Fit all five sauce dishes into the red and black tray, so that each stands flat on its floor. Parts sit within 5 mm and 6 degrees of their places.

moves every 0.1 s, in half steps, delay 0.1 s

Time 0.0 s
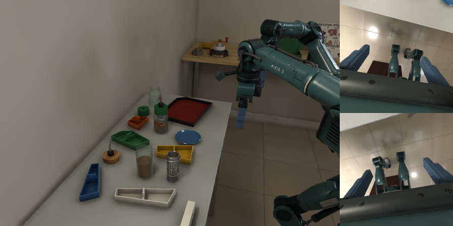C528 R598605516501600500529500596110e657563560 L558604438499600501529500596110e601564377

hold
R500496500 L500496500
R500486500e500486500 L500486500e500486500
R500474500e500472500 L500474500e500472500
R500462500e500460500 L500462500e500462500
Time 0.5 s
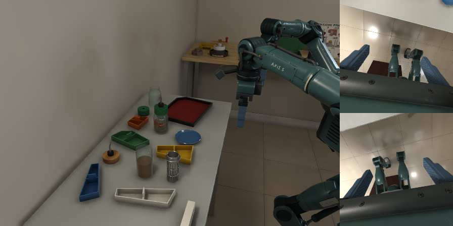C528 R598603516501600500529500596110e657562560 L558602438499600501529500596110e601563378

R500452500e499456498 L500452500e501458502
R500446500e499454498 L500448500e501454502
R500450500e499456498 L500450500e501454502
R500456500e500458500 L500454500e500458500
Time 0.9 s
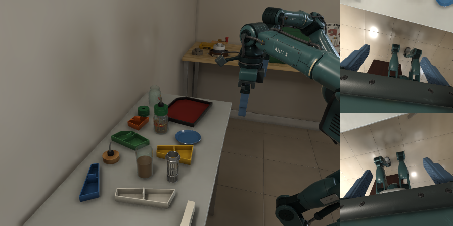C528 R598592516500600500529500596110e657553559 L558592437499600501529500596110e601554378

R500458500e500458500 L500456500e500458500
R500460500e500458500 L500462500e499458498
R500458500e500456500 L500458500e500456500
R500458500e500456500 L500458500e500458500
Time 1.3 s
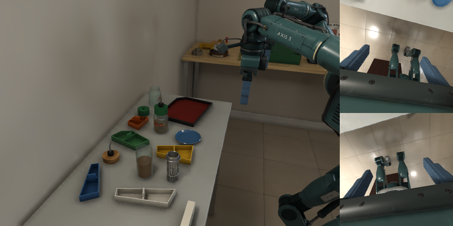C528 R598584516501600500529500596110e657544559 L558583438499600500529500596110e601545378

R500456500e500458500 L500456500e500458500
R500460500e500458500 L500462500e500458500
R500460500e500458500 L500460500e500458500
R500458500e500458500 L500458500e500458500
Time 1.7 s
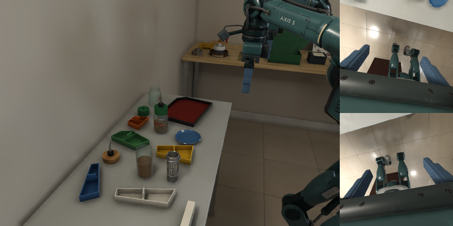C528 R598575516501600500529500596110e657535559 L558574437499600500529500596110e601536378

R500462500e501460502 L500462500e499460498
R500472500e501462504 L500472500e498462497
R500488500e500478503 L500488500e498478497
hold
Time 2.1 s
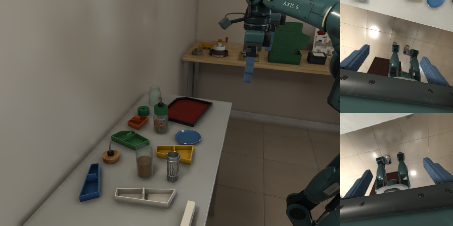C528 R598567516500600500529500596110e657526560 L558567438499600501529500596110e601528378

hold
hold
hold
hold
B504500497
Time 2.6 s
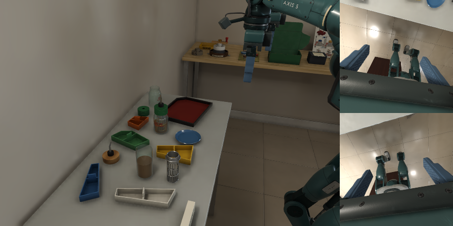C528 R598568516501600500529500596110e657525560 L558567438499600501529500596110e601527377

B513499491
B526497483
B538495474
B549493467
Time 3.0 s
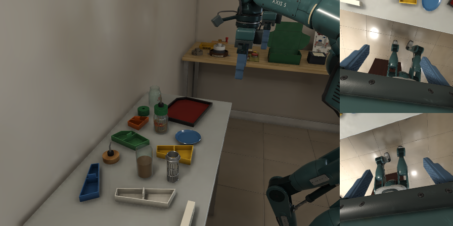C528 R594567521500600500532500595110e655525562 L552567444499600501532500595110e595527381

B557492462
B561492458
B565491455
B565491455
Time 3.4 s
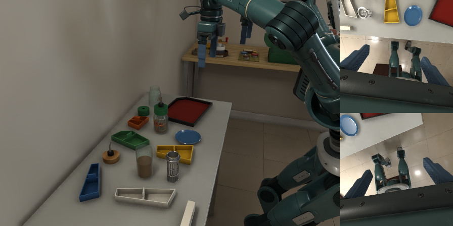C528 R580568542501600500543500590110e646525575 L529567470499600501543500590110e566527401

B564491456
B559491459
L502498499 B553492464
B544494470
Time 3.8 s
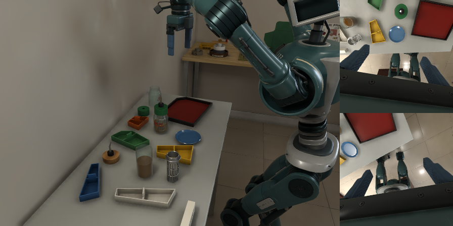C528 R567568566501600500554500584110e638525590 L508567502500600501554500584110e536527429

B533496477
B521498485
B509499493
hold
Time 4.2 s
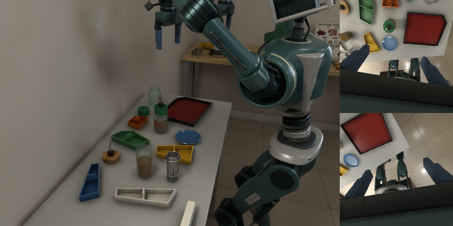C528 R563568578501600500559500581110e634525599 L499567518500600500559500581110e521527446

hold
hold
hold
hold
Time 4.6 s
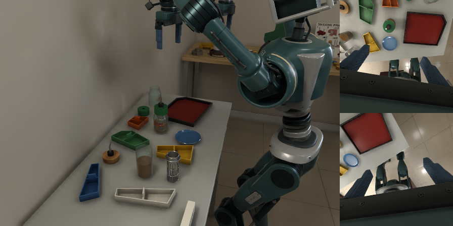C528 R563567578501600500559500581110e634525599 L500567517499600501559500581110e521527446

hold
hold
L497506490500502500460
L495514476500506500460
L492528451500512500460
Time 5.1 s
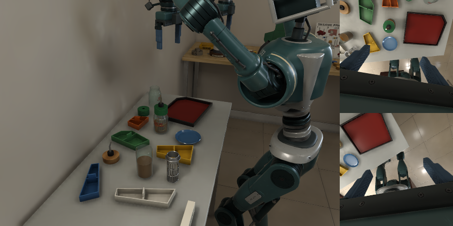C528 R563568578501600500559500581110e634525599 L500567516499600501560500580104e520527445

L490542431500516500460
L485552413500520500460e492542413
L484558401500524500460e496552405
L484562398500526500465
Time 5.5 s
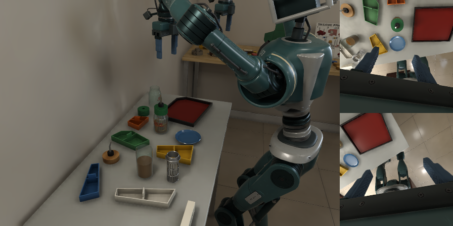C528 R563567578501600500559500581110e634525600 L498576503499600501568500573068e518534431

L484564398499526498500e497586409
L484564398499524498500
L483564397500524500500
L483564397500524500500
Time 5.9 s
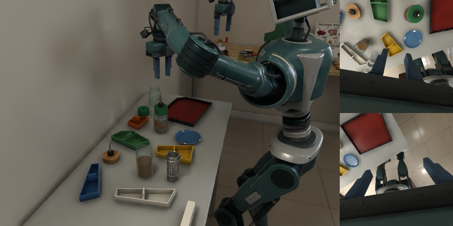C528 R563568578501600500559500581110e634526599 L494589482500600501581499559033e518551412

L484564398498526501500
L484564401498524501500
L484566401499524498500
L482568400499524498500
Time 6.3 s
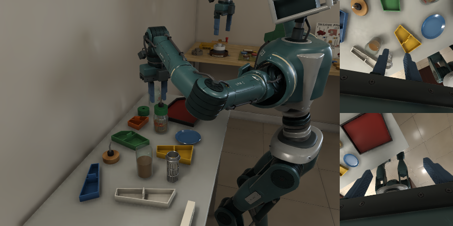C528 R563567578501600500559500581110e634526599 L490603460499600502590500544033e524572396

L484568401498524501500e555576461
L484568401498524501500e560554464
L484568401499524498500e563532465
L484570401500524500500e561522469
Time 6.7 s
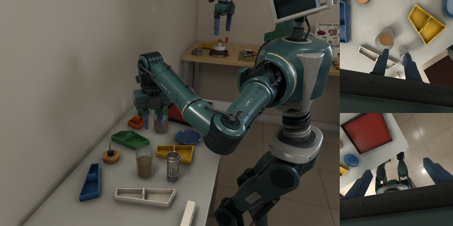C528 R563567578501600500559500581110e634525600 L487617439500600501596500527033e536589388

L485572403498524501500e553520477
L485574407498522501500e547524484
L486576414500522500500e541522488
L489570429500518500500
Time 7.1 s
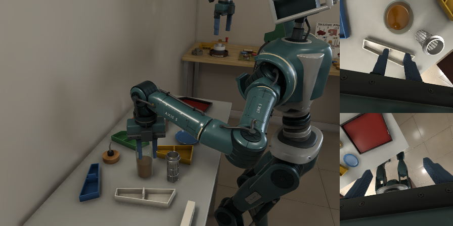C528 R563567578501600500559500581110e634525599 L483633419500600501599500510033e548594382

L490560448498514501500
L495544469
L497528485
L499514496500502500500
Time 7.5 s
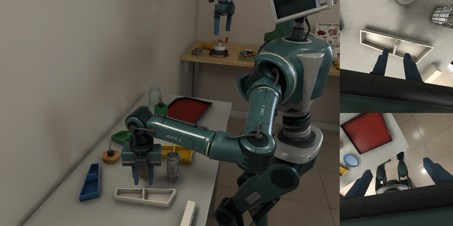C528 R563568578501600500559500581110e634525600 L481646407500600501600500500033e552595381

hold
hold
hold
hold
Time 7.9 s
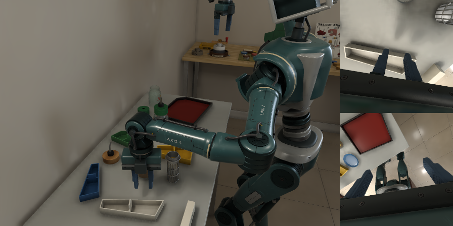C528 R563567578501600500559500581110e634525600 L481648406500600501600500499033e552595381

hold
L491496491
L481490477
L463482455500498503500e482496506
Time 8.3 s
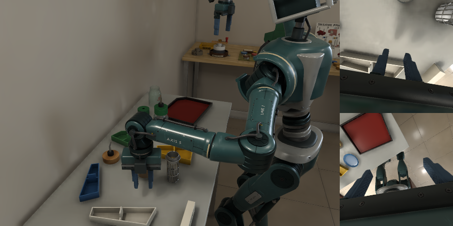C528 R563567578501600500559500581110e634525600 L481647406500600501600500499033e552595381

L451480439e470492509
L448490434
L451506439498498501500
L468518459
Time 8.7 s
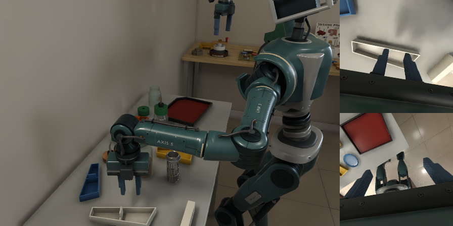C528 R563567578501600500559500581110e634525599 L472644394499600501600501500033e546593383

L486522480
L497516495
hold
hold
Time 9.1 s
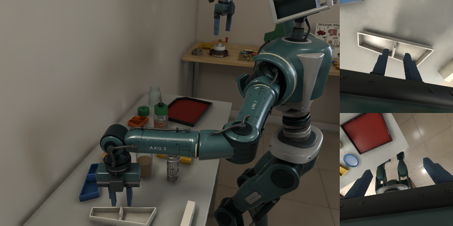C528 R563567578501600500559500581110e634525599 L467648389499600500600501501033e543591384

hold
L499510498
L498520497
L495532493
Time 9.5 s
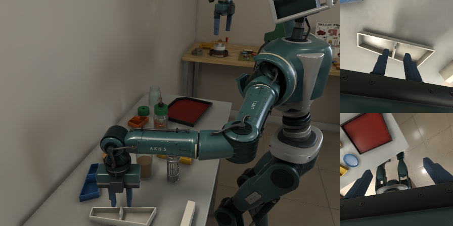C528 R563567578501600500559500581110e634525599 L467649388499600500600501501033e543591384

L493538493
L497534495
L499522498
hold
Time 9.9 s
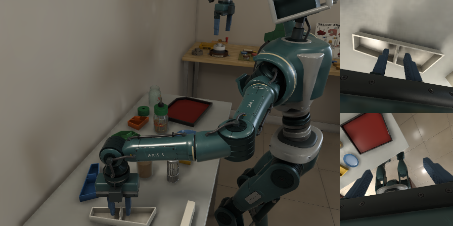C528 R563567578501600500559500581110e634525599 L466656387499600500600501501033e541590385

L500502500
hold
L500500500500498500467
hold
hold
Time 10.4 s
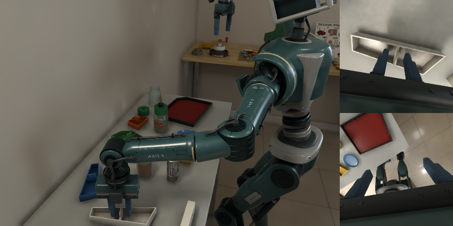C528 R563567578501600500559500581110e634525599 L466657387499600500600501501029e541590385

hold
hold
hold
hold
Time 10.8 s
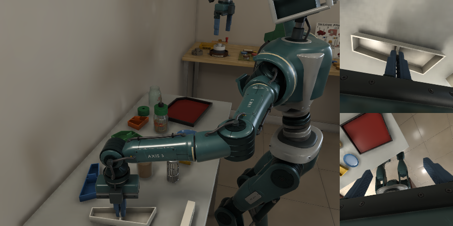C528 R563567578501600500559500581110e634525599 L466657387499600500600501502004e541590385

hold
L501486502
L501468504500502500500e506508498
L504442517500506500500e508510497
L510420532500510500500
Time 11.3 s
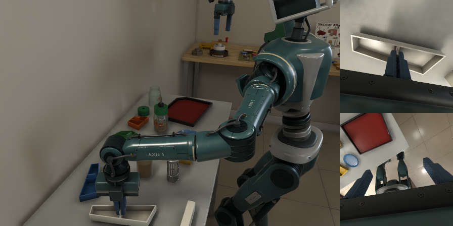C528 R563568578501600500559500581110e634525599 L466654388499600500600501501003e542590384

L524408554500518500500
L532408573502526499500
L537414587502530499500
L540424594500532497500
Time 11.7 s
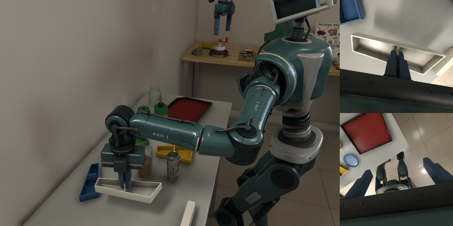C528 R563567578501600500559500581110e634525599 L471636398498600500599502489003e545591383

L544432604499536498500
L545440608502538499500
L546448610502538499500
L546454612502538499500
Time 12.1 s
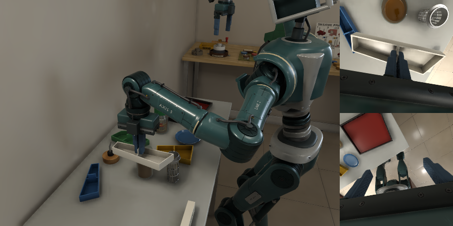C528 R563568578501600500559500581110e634525599 L480621419498600500593502464003e543589384

L547458614502540499500
L547462614502540496500
L549466617500540497500
L551472616502540499500
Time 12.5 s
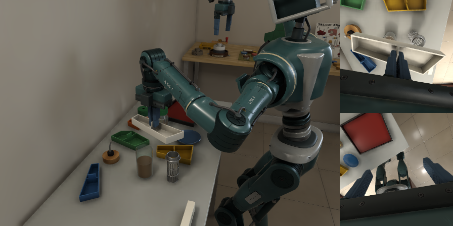C528 R563567578501600500559500581110e634525599 L490612442499600500580501440003e535583388

L551476616502540499500
L550478619502540499500e438446561
L550482622502542499500e438438569
L551486620502542499500e442434581
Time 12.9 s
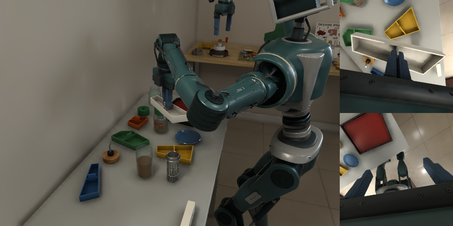C528 R563567578501600500559500581110e634525599 L500606466499600500559501419003e522574398

L551494620500540497500
L551496620502540499500
L551500620503540498500
L551506620503542498500e464458614
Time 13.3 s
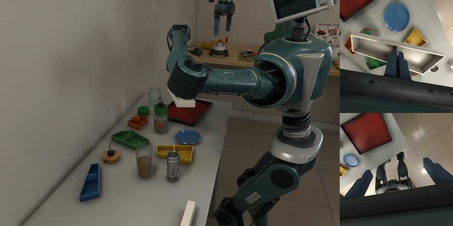C528 R563568578501600500559500581110e634525599 L511604491499600500533501406003e511562417

L550514619500540497500e468472621
L550520619502540499500
L549526617502540499500
L549534617502540499500
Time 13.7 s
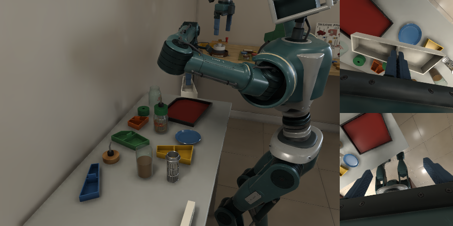C528 R563568578501600500559500581110e634525599 L521606515500600500504500400003e504556442

L550546614502538499500e503506625
L546558610502536499500e510516618
L543572602502534499500e516530612
L539586593502532499500e518544600
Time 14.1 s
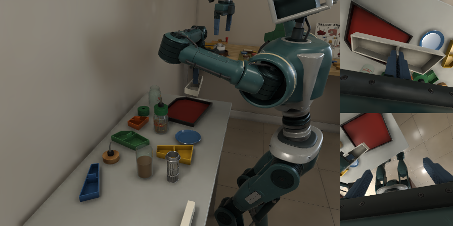C528 R563567578501600500559500581110e634525599 L532615538500600500476500403003e504557468

L532600576502526499500e518552583
L525608559503520500500e517560569
L517600537503512500500e513554545
L510586520502506499500e509546530
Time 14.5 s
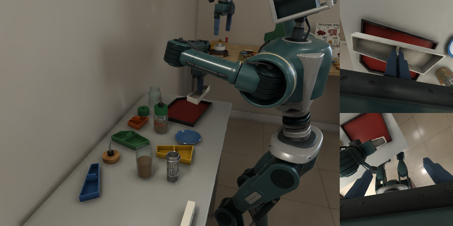C528 R563568578501600500559500581110e634525599 L539635554501600500457501409003e508568487

L503562510500504500500
L500540503
L500518500
hold
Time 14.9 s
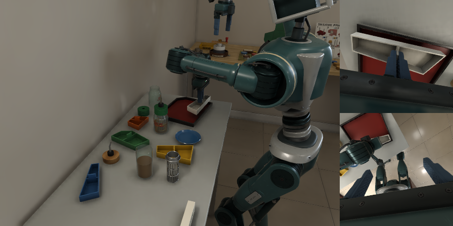C528 R563567578501600500559500581110e634525599 L540649557501600500454501411003e509575491

hold
L500500500
L503502498501500502500
L504506495
L504508495
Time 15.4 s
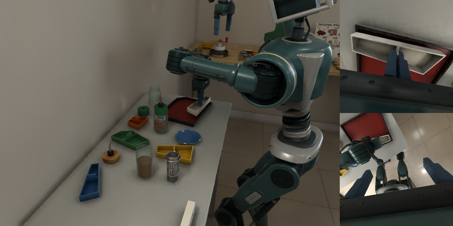C528 R563568578501600500559500581110e634525600 L540650557500600501454501411003e509575491

L500510497
L500510500
L500510500
L500510500
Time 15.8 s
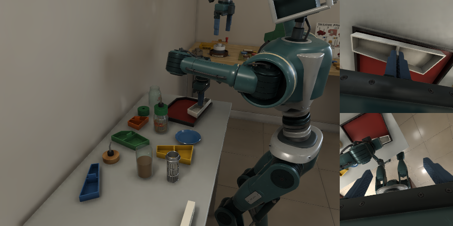C528 R563568578501600500559500581110e634525600 L540652557500600501454501411003e509576491

L500510500
L500510500
L500510500
L500508500
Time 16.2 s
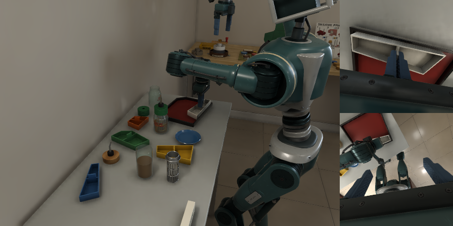C528 R563567578501600500559500581110e634525600 L540654556500600501454501411003e509578491

hold
hold
L500502500500500500511
hold
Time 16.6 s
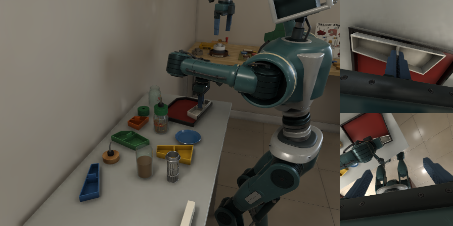C528 R563567578501600500559500581110e634525600 L540655557500600501454501411003e509578491

hold
hold
L500500500500500500519
L500490500
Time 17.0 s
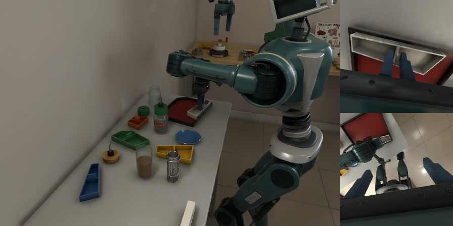C528 R563567578501600500559500581110e634525600 L540655557499600501454501411019e509578491

L500478500
L495458486500498500500
L488442462500496500500e482462461
L478438432500492500500e472454429
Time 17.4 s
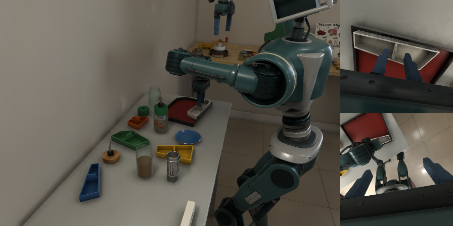C528 R563568578501600500559500581110e634525600 L540649555499600501455501411033e509576490

L467444406500488500500e466458401
L460456389499486498500e469470384
L455462385500486500500e477476374
L451468383500486500500e486484363
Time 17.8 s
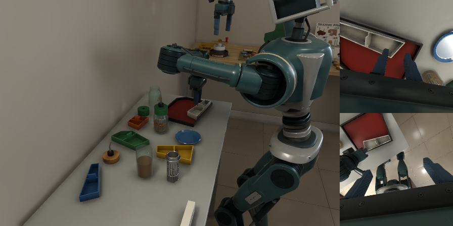C528 R563567578501600500559500581110e634525599 L532638534499600501463501407033e502568471

L446472383499486498500e498492359
L444476383497484500500e509500358
L439478384497484500500e523508363
L434480387497486500500e534514365
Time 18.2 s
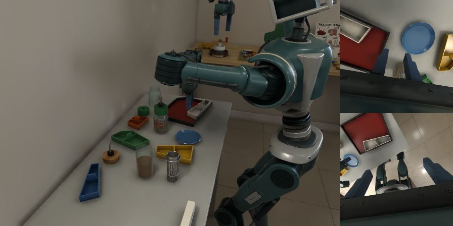C528 R563568578501600500559500581110e634525600 L521632510499600502473501404033e501566441

L431484389499486498500e545520374
L428488389497484500500
L426488393498484501500
L420490395498484501500
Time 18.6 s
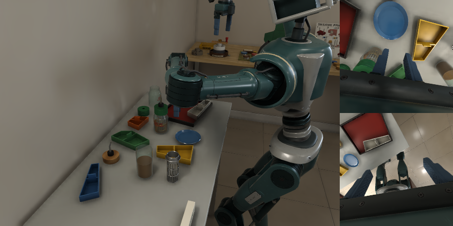C528 R563568578501600500559500581110e634526599 L507629487500600501484501401033e510570414

L415492398498484501500
L412496401497484500500
L410498402497484500500
L408502406498486501500
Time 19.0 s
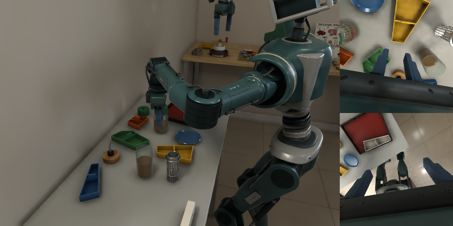C528 R563567578501600500559500581110e634525599 L487627463500600501497501400033e523578397

L403504409500486500500
L401508413498484501500
L398512415498484501500
L399518420498486501500
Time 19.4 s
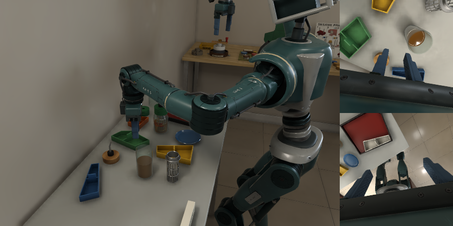C528 R563567578501600500559500581110e634525599 L469628447500600501507501400033e525579396

L397524424498486501500e472486533
L398534430498486501500e460484543
L400544436500486503500e455486554
L416556447500488503500
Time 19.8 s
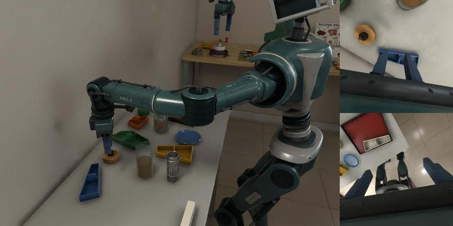C528 R563568578500600500559500581110e634525599 L448634431501600501517501401033e519576402

L436562462498492504500
L463556479
L483540493498498501500
L493524497
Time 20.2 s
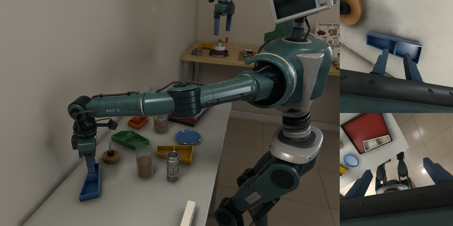C528 R563567578501600500559500581110e634525599 L437646424500600501522501402033e511578412

L497510500
hold
hold
L500502500
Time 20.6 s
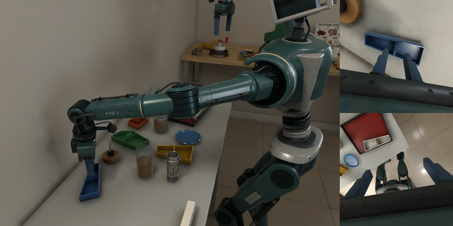C528 R563567578501600500559500581110e634525599 L436647424499600501522501402033e510579414

L500510500
L498520501
L498532504501498502500
L498540504
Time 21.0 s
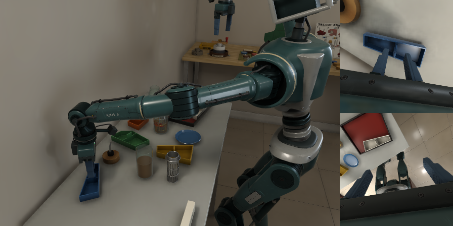C528 R563567578501600500559500581110e634525599 L436650424499600501522501403033e509580414

L501534502
L500522500
L500510500
hold
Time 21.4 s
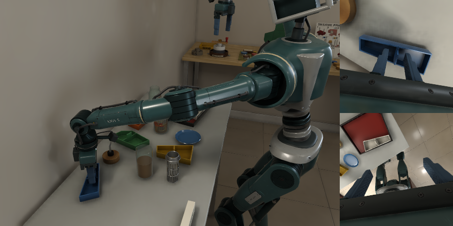C528 R563567578501600500559500581110e634525599 L436657425499600501523501403033e509582415

hold
L500498500500500500467
hold
L500500500
hold
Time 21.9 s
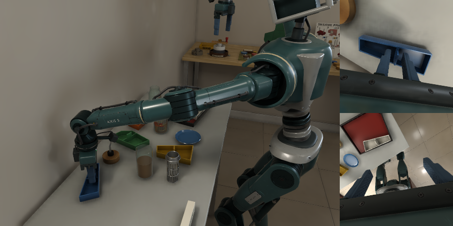C528 R563567578501600500559500581110e634525599 L436657425499600501523501403020e509582415

hold
hold
hold
hold
L500488500
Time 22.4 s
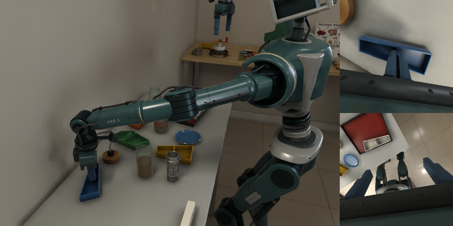C528 R563567578501600500559500581110e634525599 L436657425499600501523501403003e509582416

L500470500
L500440500
L500416503
L505394514500494500500e510462486
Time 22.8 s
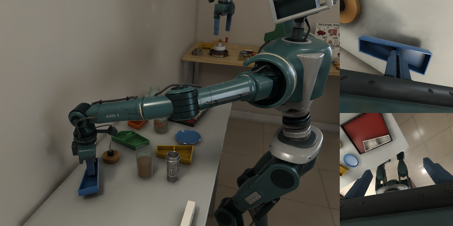C528 R563567578501600500559500581110e634525599 L436648425499600501523501403003e510580414

L513388528499486498500e511460487
L522392545499476498500e515466487
L530402560500468500500
L538416574500460500500
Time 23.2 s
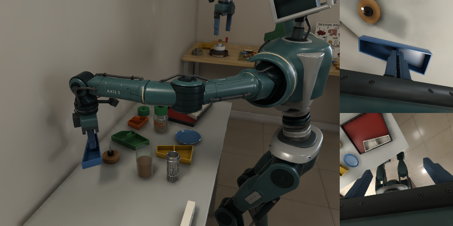C528 R563568578501600500559500581110e634525600 L440625432498600500535501406003e512573411

L541428581500456500500
L543440587500454500500
L543448592500452500500
L545456594500450497500e492472523
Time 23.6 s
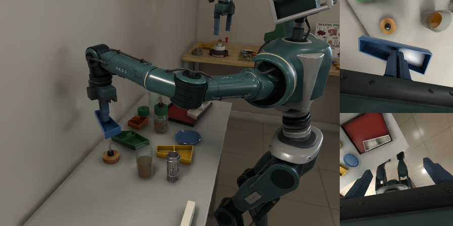C528 R563567578501600500559500581110e634525599 L448610449498600500563501422003e513569410

L545464594502450499500
L547470594500450500500
L547476594500448500500
L547480594500448500500
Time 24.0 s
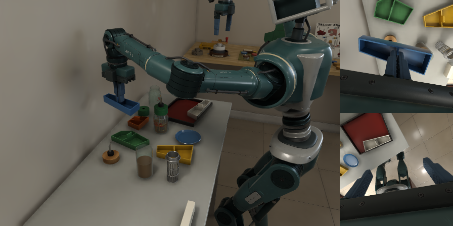C528 R563567578501600500559500581110e634526599 L458603469498600499587501450003e511564416

L546484595500448500500
L548490598500448500500e486472549
L548494596500448500500e487472554
L548498596502448499500e487476558
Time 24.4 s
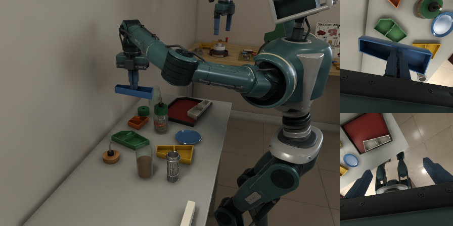C528 R563567578501600500559500581110e634525599 L470600492498600498600502491003e507557428

L547504597502448499500e488480563
L547510597500448500500e490482566
L547514594500448500500e491486570
L547520594500448500500e495488572
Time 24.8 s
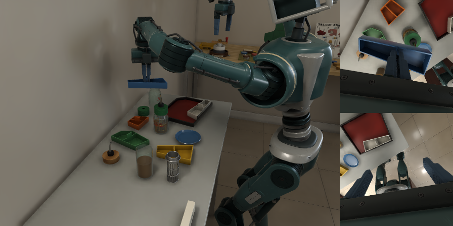C528 R563568578501600500559500581110e634525599 L479601510499600498597501523003e505554439

L547526594500448500500e497492578
L546534592500450500500e500498579
L546544592501450502500e502502582
L543552587501452502500e504508578
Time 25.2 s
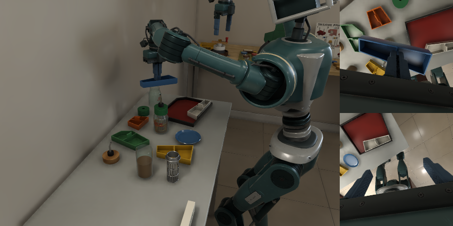C528 R563568578501600500559500581110e634525599 L489608530500600498582501557003e504553455

L543562585500454500500e506518581
L540574580500458500500e507528576
L535588570501462502500e508536570
L531600557501468502500e507544561
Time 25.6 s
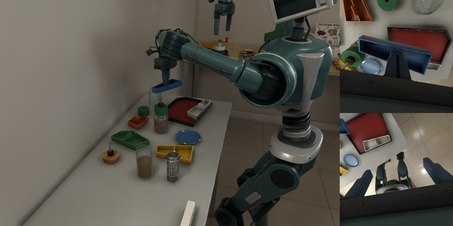C528 R563567578501600500559500581110e634525599 L498622547500600498560502580003e506556473

L523606543503474500500e506550553
L513596528502484499500e504548537
L506580515500492500500
L503556505
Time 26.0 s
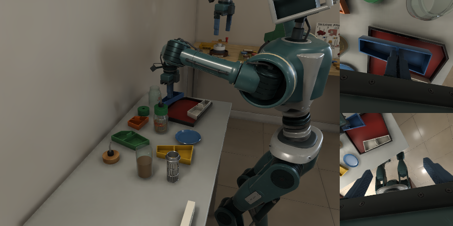C528 R563568578501600500559500581110e634525599 L502643556501600498546501589003e507566484

L503534500
L500514500
hold
hold
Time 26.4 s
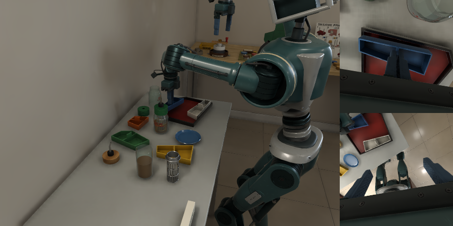C528 R563567578501600500559500581110e634525599 L502650556500600498545501589003e507571486

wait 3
L500504500503502500500
L498508501506502501500
L500512500
L500510500
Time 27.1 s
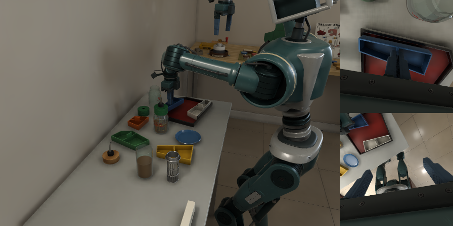C528 R563568578501600500559500581110e634525599 L502650556500600500546500589003e507571485

L500510500
L500510500
L500512500
L500510500501500502500
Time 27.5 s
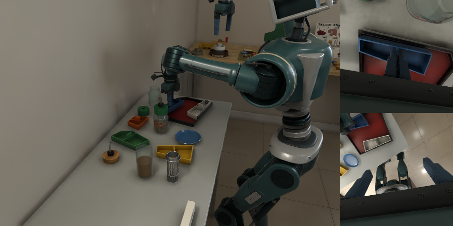C528 R563567578501600500559500581110e634525599 L502653556500600501546499589003e507573485

L500510500
L500510500
hold
hold
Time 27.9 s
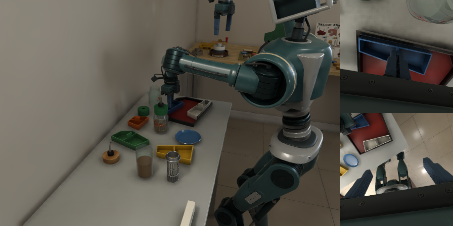C528 R563567578501600500559500581110e634525599 L502655556499600501546499589003e507574485

L500502500500500500511
hold
hold
hold
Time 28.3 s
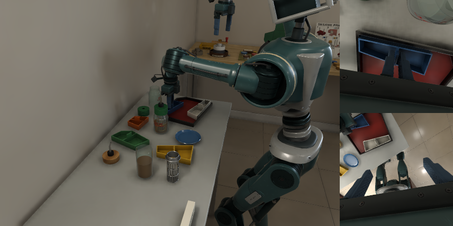C528 R563568578501600500559500581110e634525599 L502655556499600501546499589014e507574486

L500498500500500500519
L500486500
L496468498
L484446487500498500500e496468483
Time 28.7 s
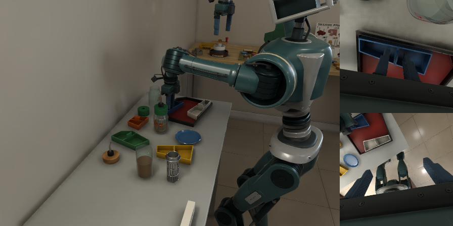C528 R563568578501600500559500581110e634525599 L502654556499600501546499589032e507573485

L467434472500494500500e491460467
L441436449500490500500e486462449
L418446430500488500500
L404462421499486498500
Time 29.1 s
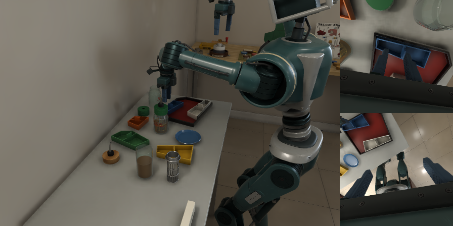C528 R563567578501600500559500581110e634525599 L495642550499600501542499591033e505566478

L403478419499486498500
L403496419498486501500e489504447
L410516422498486501500e491512457
L430536439500488500500e493520473
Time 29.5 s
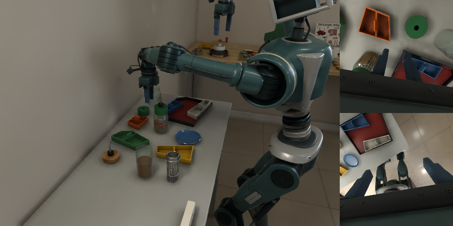C528 R563567578501600500559500581110e634525600 L475637533499600501533500594033e501565465

L451552459500492500500
L476546480
L491532491
L499516498
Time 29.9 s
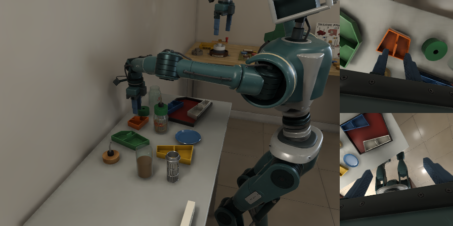C528 R563568578501600500559500581110e634525599 L463645524500600501527500596033e500571461

hold
hold
hold
L500510500
L500520500
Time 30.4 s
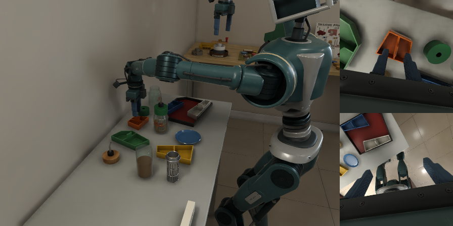C528 R563567578501600500559500581110e634525599 L463647524499600500527500596033e500572461

L500534500
L498538501
L500534500
L501520502
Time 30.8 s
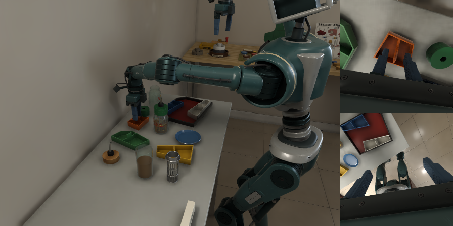C528 R563567578501600500559500581110e634525599 L463654524499600500527500596033e500575462

L501510502
L500502500
hold
L500500500500498500467
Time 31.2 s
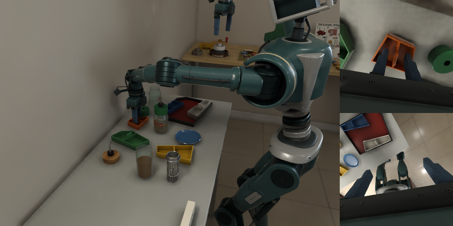C528 R563567578501600500559500581110e634525599 L463656524499600500527500596033e500577463

L500500500
hold
hold
hold
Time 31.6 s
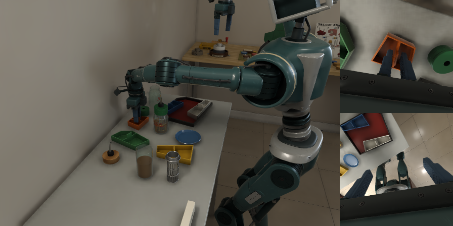C528 R563567578501600500559500581110e634525599 L463656524499600500527500596013e500577463

hold
hold
hold
L500488500
L500470500
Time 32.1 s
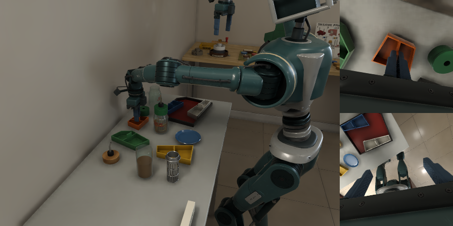C528 R563567578501600500559500581110e634525599 L463656524499600500527500596003e500577463

L498442501e503464493
L505422507
L529422534500504500500
L556438565500508500500
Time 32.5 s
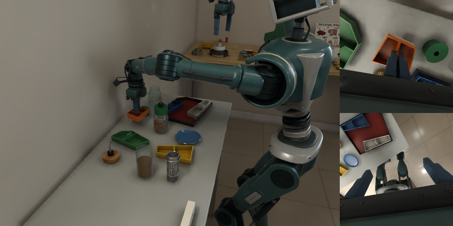C528 R563567578501600500559500581110e634525599 L464643525499600501527500596003e500570461

L577460580500510500500
L588476582500510500500e514476551
L596488576500510500500
L600494571502510499500
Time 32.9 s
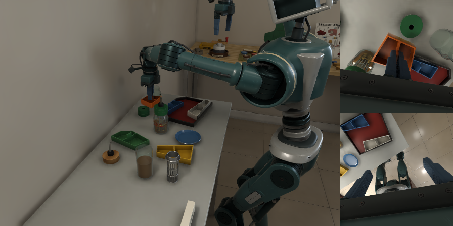C528 R563567578501600500559500581110e634525599 L481636541499600500534500594003e502565469

L606500562502510499500
L610508554500510500500e519490548
L613516545500510500500e520490549
L610522537499510498500e520498545
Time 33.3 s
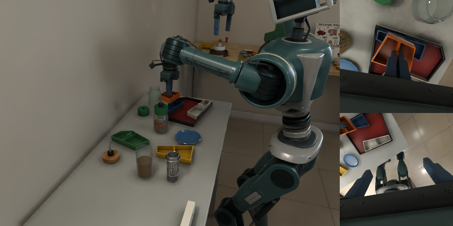C528 R563568578501600500559500581110e634525599 L503636554499600501540500591003e506563480

L592532525500508497500e515508538
L570538516502506499500
L539534507
L517526503
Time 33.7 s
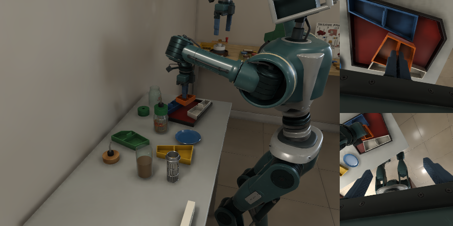C528 R563568578501600500559500581110e634525599 L521643559499600501545499589003e509563488

L506514501
hold
hold
hold
L499504498498502501500
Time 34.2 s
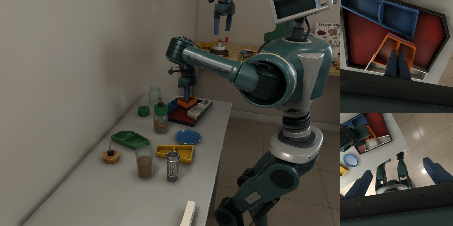C528 R563567578501600500559500581110e634525599 L522646559500600501545499589003e510565489

L500508497
L502512499
L500510500
L500510500
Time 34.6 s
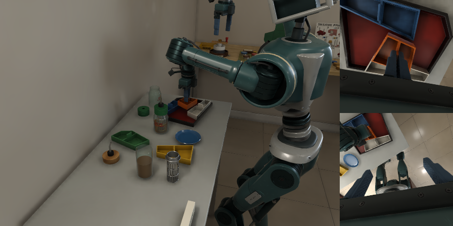C528 R563567578501600500559500581110e634525599 L523648559499600500546500589003e510566490

L500510500
L500512500
L500512500
L500512500
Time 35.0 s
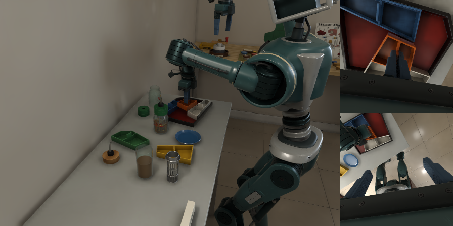C528 R563567578501600500559500581110e634525599 L522650559499600500546500589003e510567490

L500510500
L500510500
L500510500
L500510500
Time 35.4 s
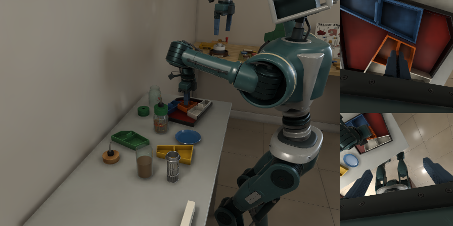C528 R563567578501600500559500581110e634525599 L523653559499600500546500589003e510569490

L500510500
L500510500
L500510500
hold
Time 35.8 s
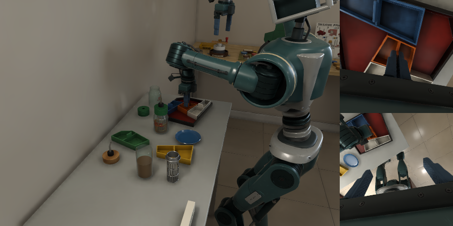C528 R563567578501600500559500581110e634525599 L523655559499600500546500589003e510570491

L500500500
hold
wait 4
L500500500500500500511
hold
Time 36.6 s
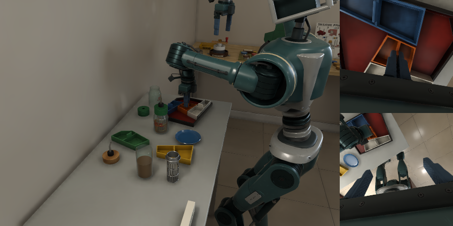C528 R563567578501600500559500581110e634525599 L523655559499600500546500589005e510571491

hold
hold
L499500498500500500519
L500492500
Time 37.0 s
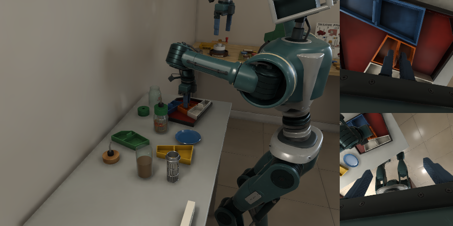C528 R563567578501600500559500581110e634525599 L523655559499600500546500589018e510571491

L500478500
L502462486500504500500
L507450465500510500500
L511454436500520500500
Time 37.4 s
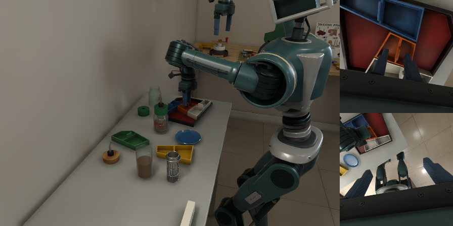C528 R563568578501600500559500581110e634525599 L523649557499600501548500588033e509568489

L513468407500528500500
L512480389499534498500e475468403
L506486385499536498500
L502490386499536498500
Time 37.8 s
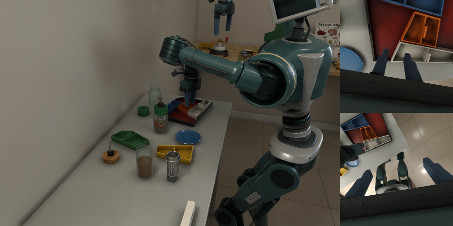C528 R563567578501600500559500581110e634525599 L525643537499600501565500576033e504561473

L496494385499536498500
L491496384500536500500e500498382
L485498386498536501500
L478498386497538500500
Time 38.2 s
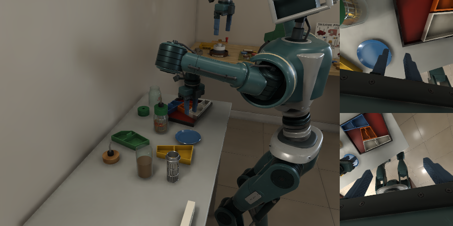C528 R563568578501600500559500581110e634525600 L524641513499600502583499556033e502559449

L473500389499536498500e527540363
L468504390499536498500e541552361
L463508389498536501500e556558365
L458510393498536501500e568562378
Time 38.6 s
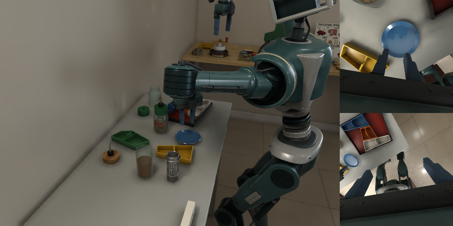C528 R563568578501600500559500581110e634525599 L518642489500600502595499532033e508566420

L454512398497534500500
L455514409497530500500
L459518426500526500500
L471518449500518500500
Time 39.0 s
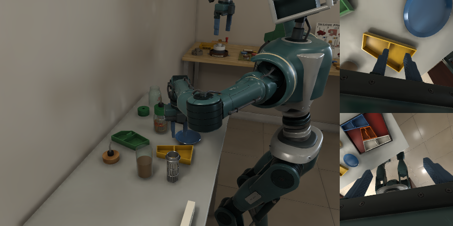C528 R563567578501600500559500581110e634525599 L509644470500600501600500509033e523578397

L482518468498510501500
L491512487
hold
hold
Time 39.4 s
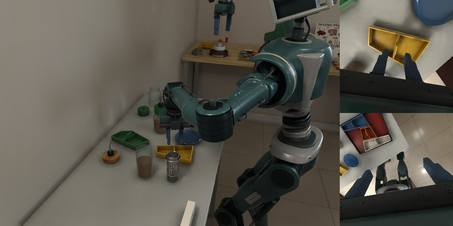C528 R563567578501600500559500581110e634525599 L506647464500600501600500502033e529582392

L500510500
L500522500
L498534501
L498540501498500501500
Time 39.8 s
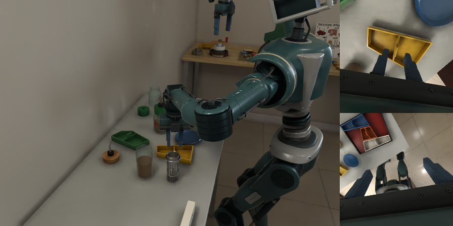C528 R563567578501600500559500581110e634525599 L506650464500600501600500503033e528582393

L501534502
L501522502
L500510500
hold
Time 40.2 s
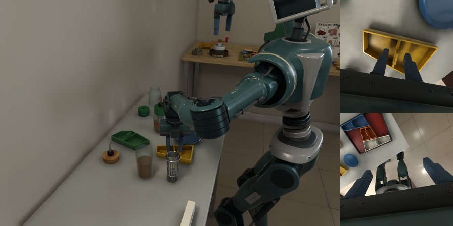C528 R563567578501600500559500581110e634525599 L506657464499600500600501503033e526581394

hold
L500500500500500500467
hold
hold
hold
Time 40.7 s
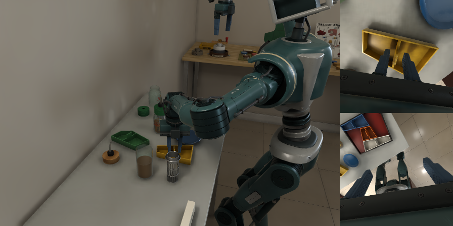C528 R563567578501600500559500581110e634525599 L506657464499600500600501503023e526581394

hold
hold
hold
hold
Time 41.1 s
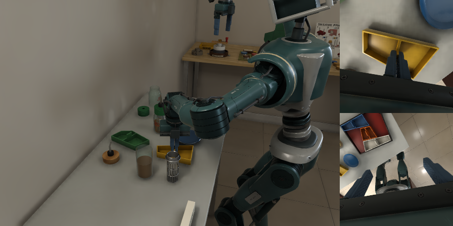C528 R563567578501600500559500581110e634525599 L506657464499600500600501503003e526581394

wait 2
L501486502500498500500
L503472505500494500500
L510456517500480500500
L516448533500466500500
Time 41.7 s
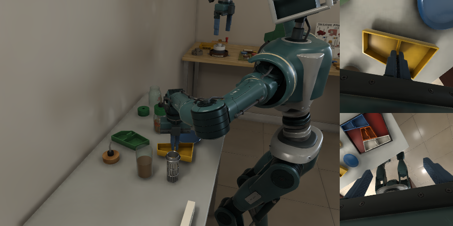C528 R563567578501600500559500581110e634525599 L506653465499600500600501506003e526581394

L521450547500452500500
L526460553500444500500
L526468557500438500500
L523476557500438500500
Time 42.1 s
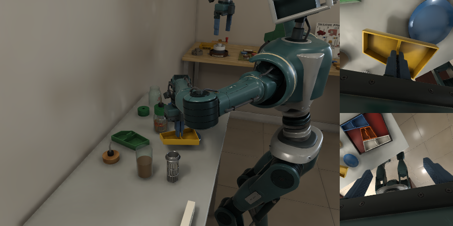C528 R563567578501600500559500581110e634525599 L511643475499600500591501541003e521578400

L522482558500436500500
L520486559500436500500
L519488560500436500500e462474567
L517492559500438500500e467474570
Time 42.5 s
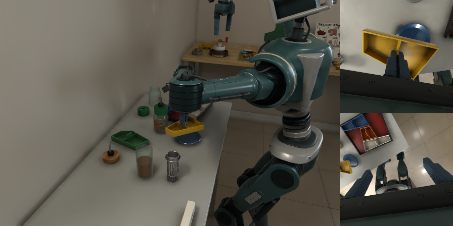C528 R563567578501600500559500581110e634525599 L516640487499600499563501578003e511573412

L513494560500436500500e470478565
L511494561501436502500e474484567
L509496560501438502500e479484567
L509498560500436500500
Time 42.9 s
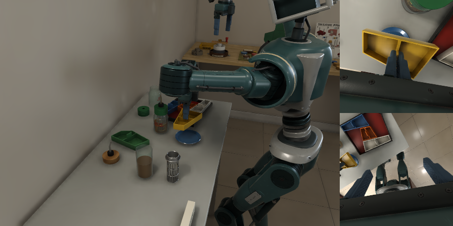C528 R563568578501600500559500581110e634525599 L519638500499600499522501598003e505568426

L506500560500436500500
L503502559500438500500
L500504562501438502500
L498506563501438502500
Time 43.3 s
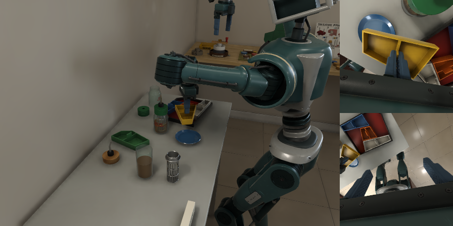C528 R563567578501600500559500581110e634526599 L520639512500600499477501597003e501566441

L498508563500436500500e496494564
L494508561500436500500
L492512562501438502500
L491516560501440502500
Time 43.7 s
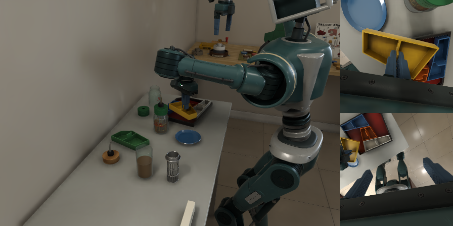C528 R563567578501600500559500581110e634525599 L519640526500600499435501576003e501565455

L492518550500448500500
L492520540500460500500
L494518526501474502500
L498516514501484502500
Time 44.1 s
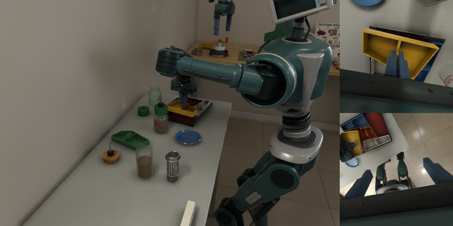C528 R563568578501600500559500581110e634525599 L517645536501600499413501550003e501568465

L499510506
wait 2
L500500500
hold
L499504498
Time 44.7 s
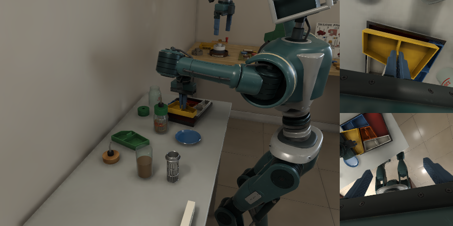C528 R563567578501600500559500581110e634525599 L517646537500600499411501546003e501569467

L500508497503502500500
L500510497
L500510497501500502500
L500510500e501500504
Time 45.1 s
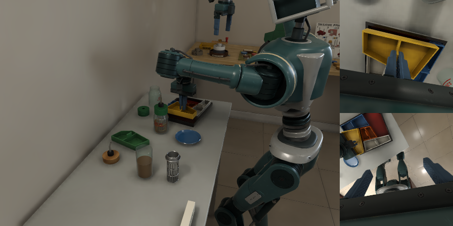C528 R563567578501600500559500581110e634525599 L517648537500600501412500547003e501570467

L500510500e502496506
L500508500
L500508500
L500510500
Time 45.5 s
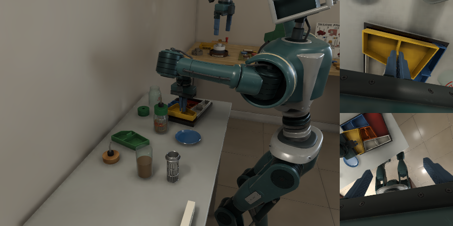C528 R563568578501600500559500581110e634526599 L517650537500600501411499546003e501570467

L500510500
L500510500
L500510500
L500510500
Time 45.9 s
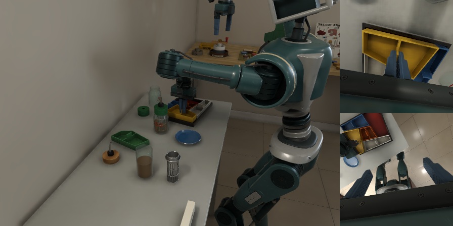C528 R563567578501600500559500581110e634525599 L517652537499600501411499546003e501571468

L500508500
L500508500
L500510500
hold
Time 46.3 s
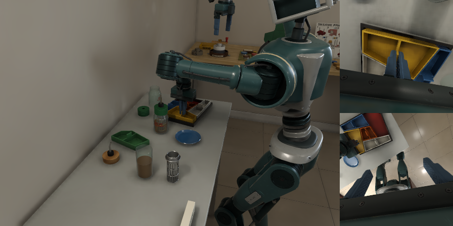C528 R563567578501600500559500581110e634525599 L517654537500600501411499546003e501573468

L500502500
hold
hold
L500502500500500500511
hold
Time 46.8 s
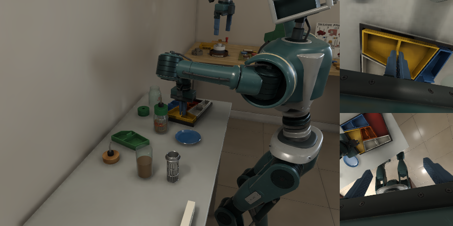C528 R563567578501600500559500581110e634525599 L517655537500600501411499546004e501573468

hold
hold
L500492500500500500519
L500480500
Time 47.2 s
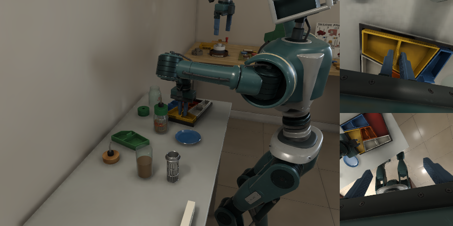C528 R563567578501600500559500581110e634526599 L517655537500600501411499546019e501573468

L497458500
L496432501
L477414499500502500500
L450410496497504500500e504458478
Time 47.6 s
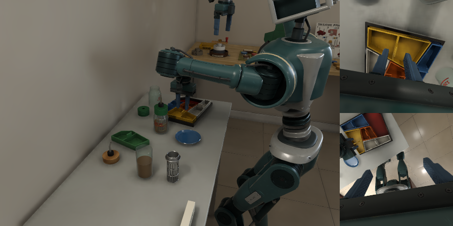C528 R563567578501600500559500581110e634525599 L515642537499600501412499547033e501567465

L424420490497506500500
L406434486500508500500
L397452475500508500500
L392464466500510500500
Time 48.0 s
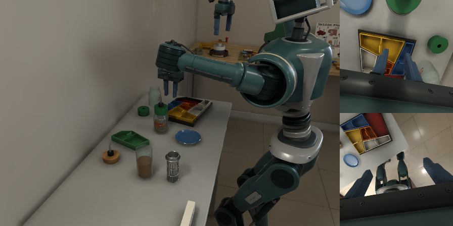C528 R563568578501600500559500581110e634525599 L499628534500600501414499551033e501563460

L395478452500510500500
L400490439500510500500e498504460
L407502424500512500500e499506454
L417512414500512500500e501512446
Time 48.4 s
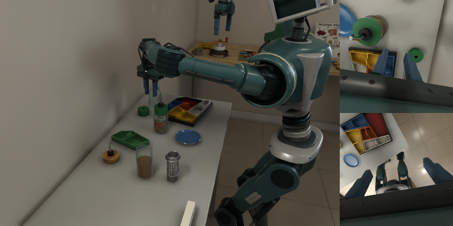C528 R563567578501600500559500581110e634525599 L478624523500600501418500557033e501564453

L429524408498510501500e501518443
L442532401500510503500e504520436
L456544404501510502500e507524434
L465558407500508500500e509528440
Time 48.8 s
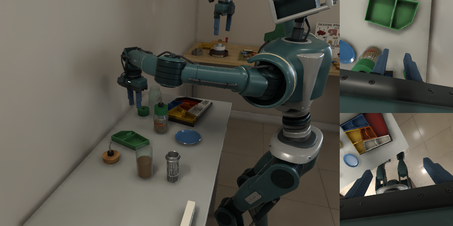C528 R563568578501600500559500581110e634525599 L463630503500600501422499563033e501567441

L475566424500506500500
L486568446
L494556470498502501500
L498540487
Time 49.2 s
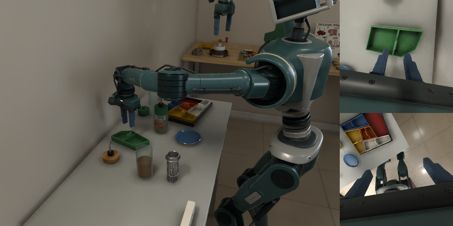C528 R563567578501600500559500581110e634526599 L459643489500600501425499566033e503573430

L499522496
hold
hold
hold
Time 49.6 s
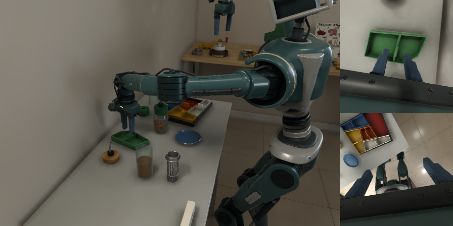C528 R563567578501600500559500581110e634525599 L459647488499600500425500566033e503575430

hold
L500510500
L500520500
L500534500
L500540500
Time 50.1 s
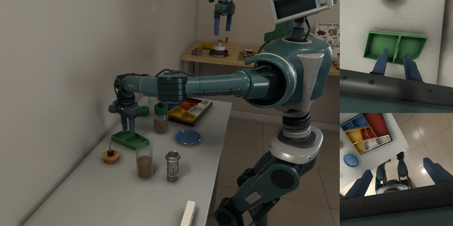C528 R563567578501600500559500581110e634525599 L458650488499600500425499566033e503576430

L498532501501500502500
L500520500
L500510500
L500504500
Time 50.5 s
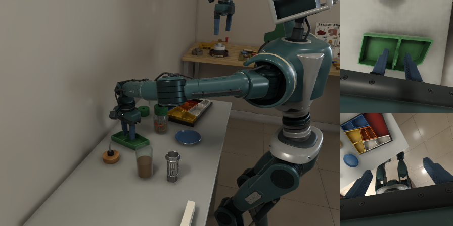C528 R563567578501600500559500581110e634525599 L458656488499600501425499566033e502579431

hold
L500500500500500500467
hold
hold
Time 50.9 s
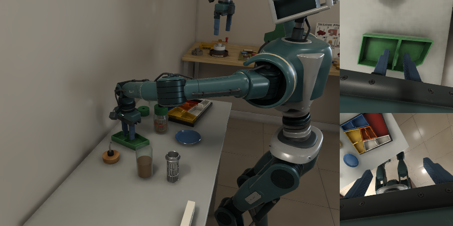C528 R563567578501600500559500581110e634525599 L458656488499600501425499566025e502579431

hold
hold
hold
hold
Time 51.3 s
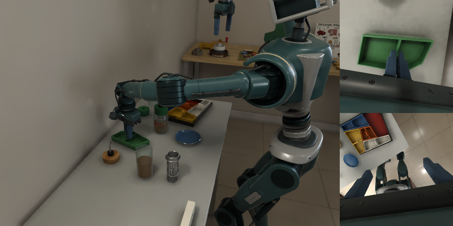C528 R563567578501600500559500581110e634525599 L458656488499600501425499566003e502579431

hold
L500486500
L500470500e502482496
L498440501e504470492
L498414501
L502390503
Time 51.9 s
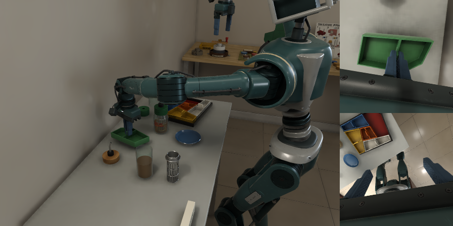C528 R563567578501600500559500581110e634525599 L458650488499600501425498566003e503576430

L505380507
L511376519499498498500
L522380531e503456515
L535390549500496500500e501452526
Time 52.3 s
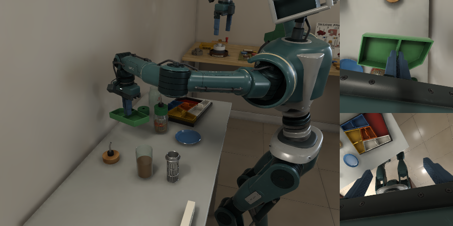C528 R563567578501600500559500581110e634525599 L460626490499600501425499566003e504568428

L545402564500494500500e501452536
L556424578500494500500e498460548
L564444590500494500500e497466558
L571466597500494500500e498472566
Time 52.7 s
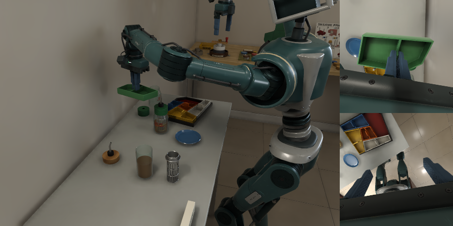C528 R563567578501600500559500581110e634525599 L469605502499600501422499563003e504559436

L575480601500492500500e499476572
L574496604500492500500e502480575
L573508603502492499500e502488579
L575522601502492499500e505494583
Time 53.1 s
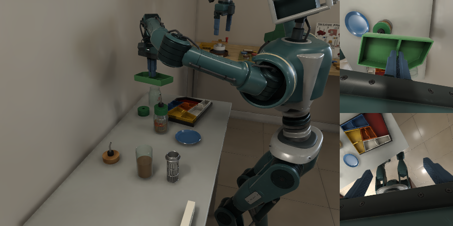C528 R563567578501600500559500581110e634525599 L484600523499600500419499559003e504553451

L572530598502492499500e509500585
L571538597500492500500e514506588
L569544593500492500500e518512590
L569554593500494500500e522518590
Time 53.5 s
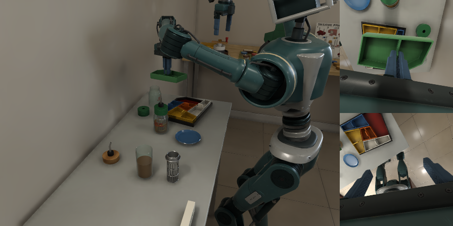C528 R563568578501600500559500581110e634525599 L500606544499600500416499554003e506553469

L567562590501494502500
L562570584501494502500
L558578579502494499500
L551586572502494499500
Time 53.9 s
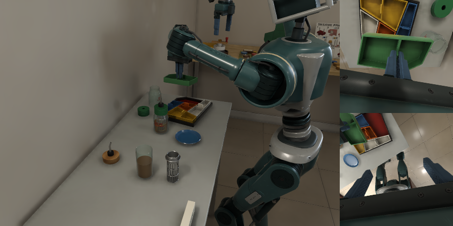C528 R563567578501600500559500581110e634525599 L514619563499600500413499550003e511558489

L544592562e536548568
L532588546501496502500
L520574528
L508552511
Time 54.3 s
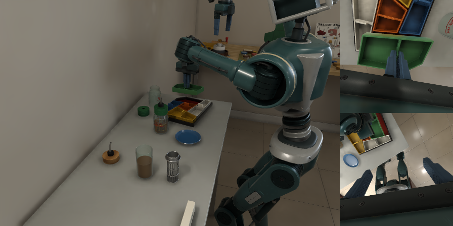C528 R563568578501600500559500581110e634526599 L524638577499600500411499546003e519569503

L502534503
L498516501
hold
hold
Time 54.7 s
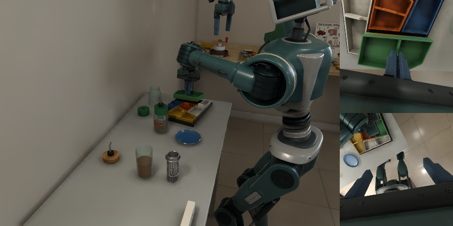C528 R563567578501600500559500581110e634526599 L525646579499600501411499546003e520574505

hold
L500502497
L500506497499500498500
L500510497
L502510499
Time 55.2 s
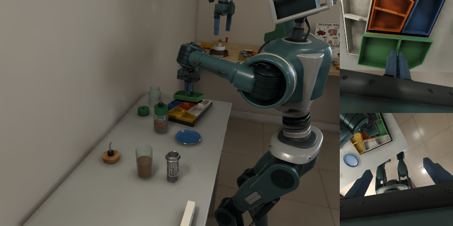C528 R563567578501600500559500581110e634526599 L525647578499600500411499546003e520574505

L502510499
L500510500
L500510500
L500510500
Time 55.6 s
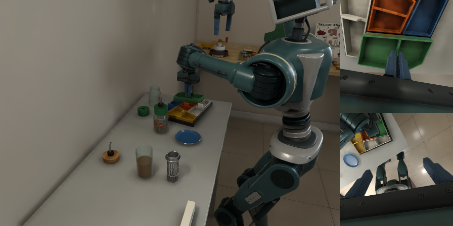C528 R563567578501600500559500581110e634526599 L525649578500600500411500546003e520576505

L500510500
L500510500
L500510500
L500510500
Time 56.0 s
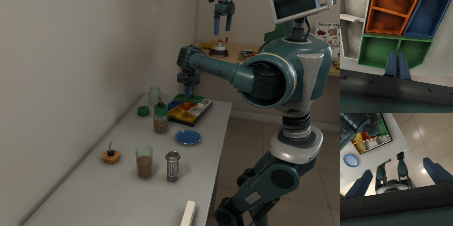C528 R563567578501600500559500581110e634526599 L525652578500600500411500546003e520577506

L500508500
L500508500
L500510500
L500512500
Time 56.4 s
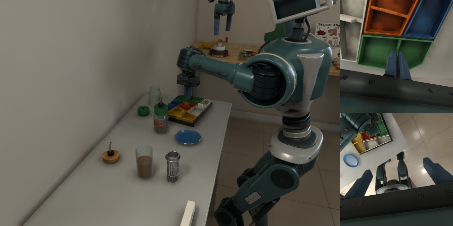C528 R563567578501600500559500581110e634526599 L525654578500600500411499546003e520578506

L500508500
hold
hold
L500502500500502500511
hold
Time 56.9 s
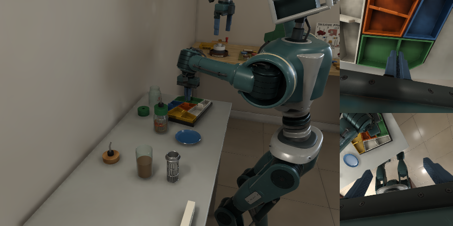C528 R563567578501600500559500581110e634526599 L525655578499600500411499546003e520579506

hold
hold
L500492500500498500519
L500480500
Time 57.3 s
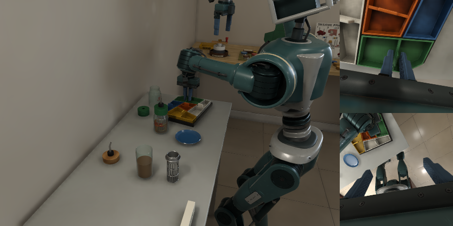C528 R563567578501600500559500581110e634526599 L525655578499600500412499547019e520580506

L500456493e494468495
L502434482e486448480
L502414462
L506406439
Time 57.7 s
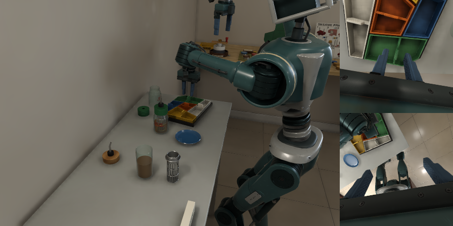C528 R563567578501600500559500581110e634525599 L525645575499600500411499546033e518573504

L506410422
L507414414
L508428418499500498500
L507440427
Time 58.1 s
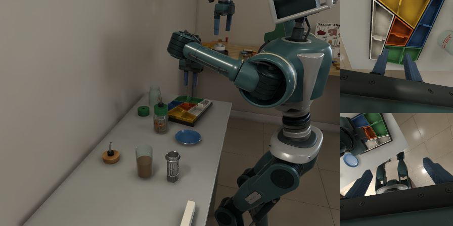C528 R563568578501600500559500581110e634525600 L527626559499600501411499546033e511560489

L505458442e489468447
L503474463
L502486479
hold
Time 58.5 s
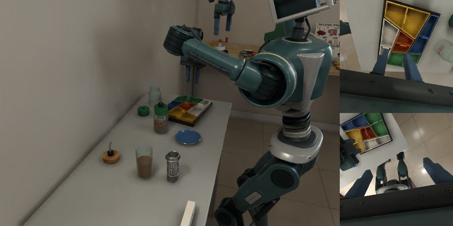C528 R563567578501600500559500581110e634525600 L528618549499600501411499546033e508553477

hold
hold
L500500500
hold
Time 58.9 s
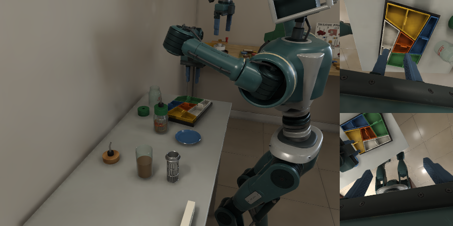C528 R563568578501600500559500581110e634525600 L528618548500600500411500546033e508553476

hold
hold
hold
hold
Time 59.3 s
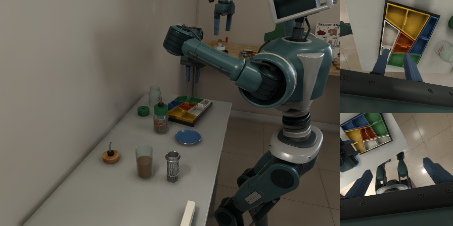C528 R563567578501600500559500581110e634525600 L528617548500600500411500546033e508553476

done
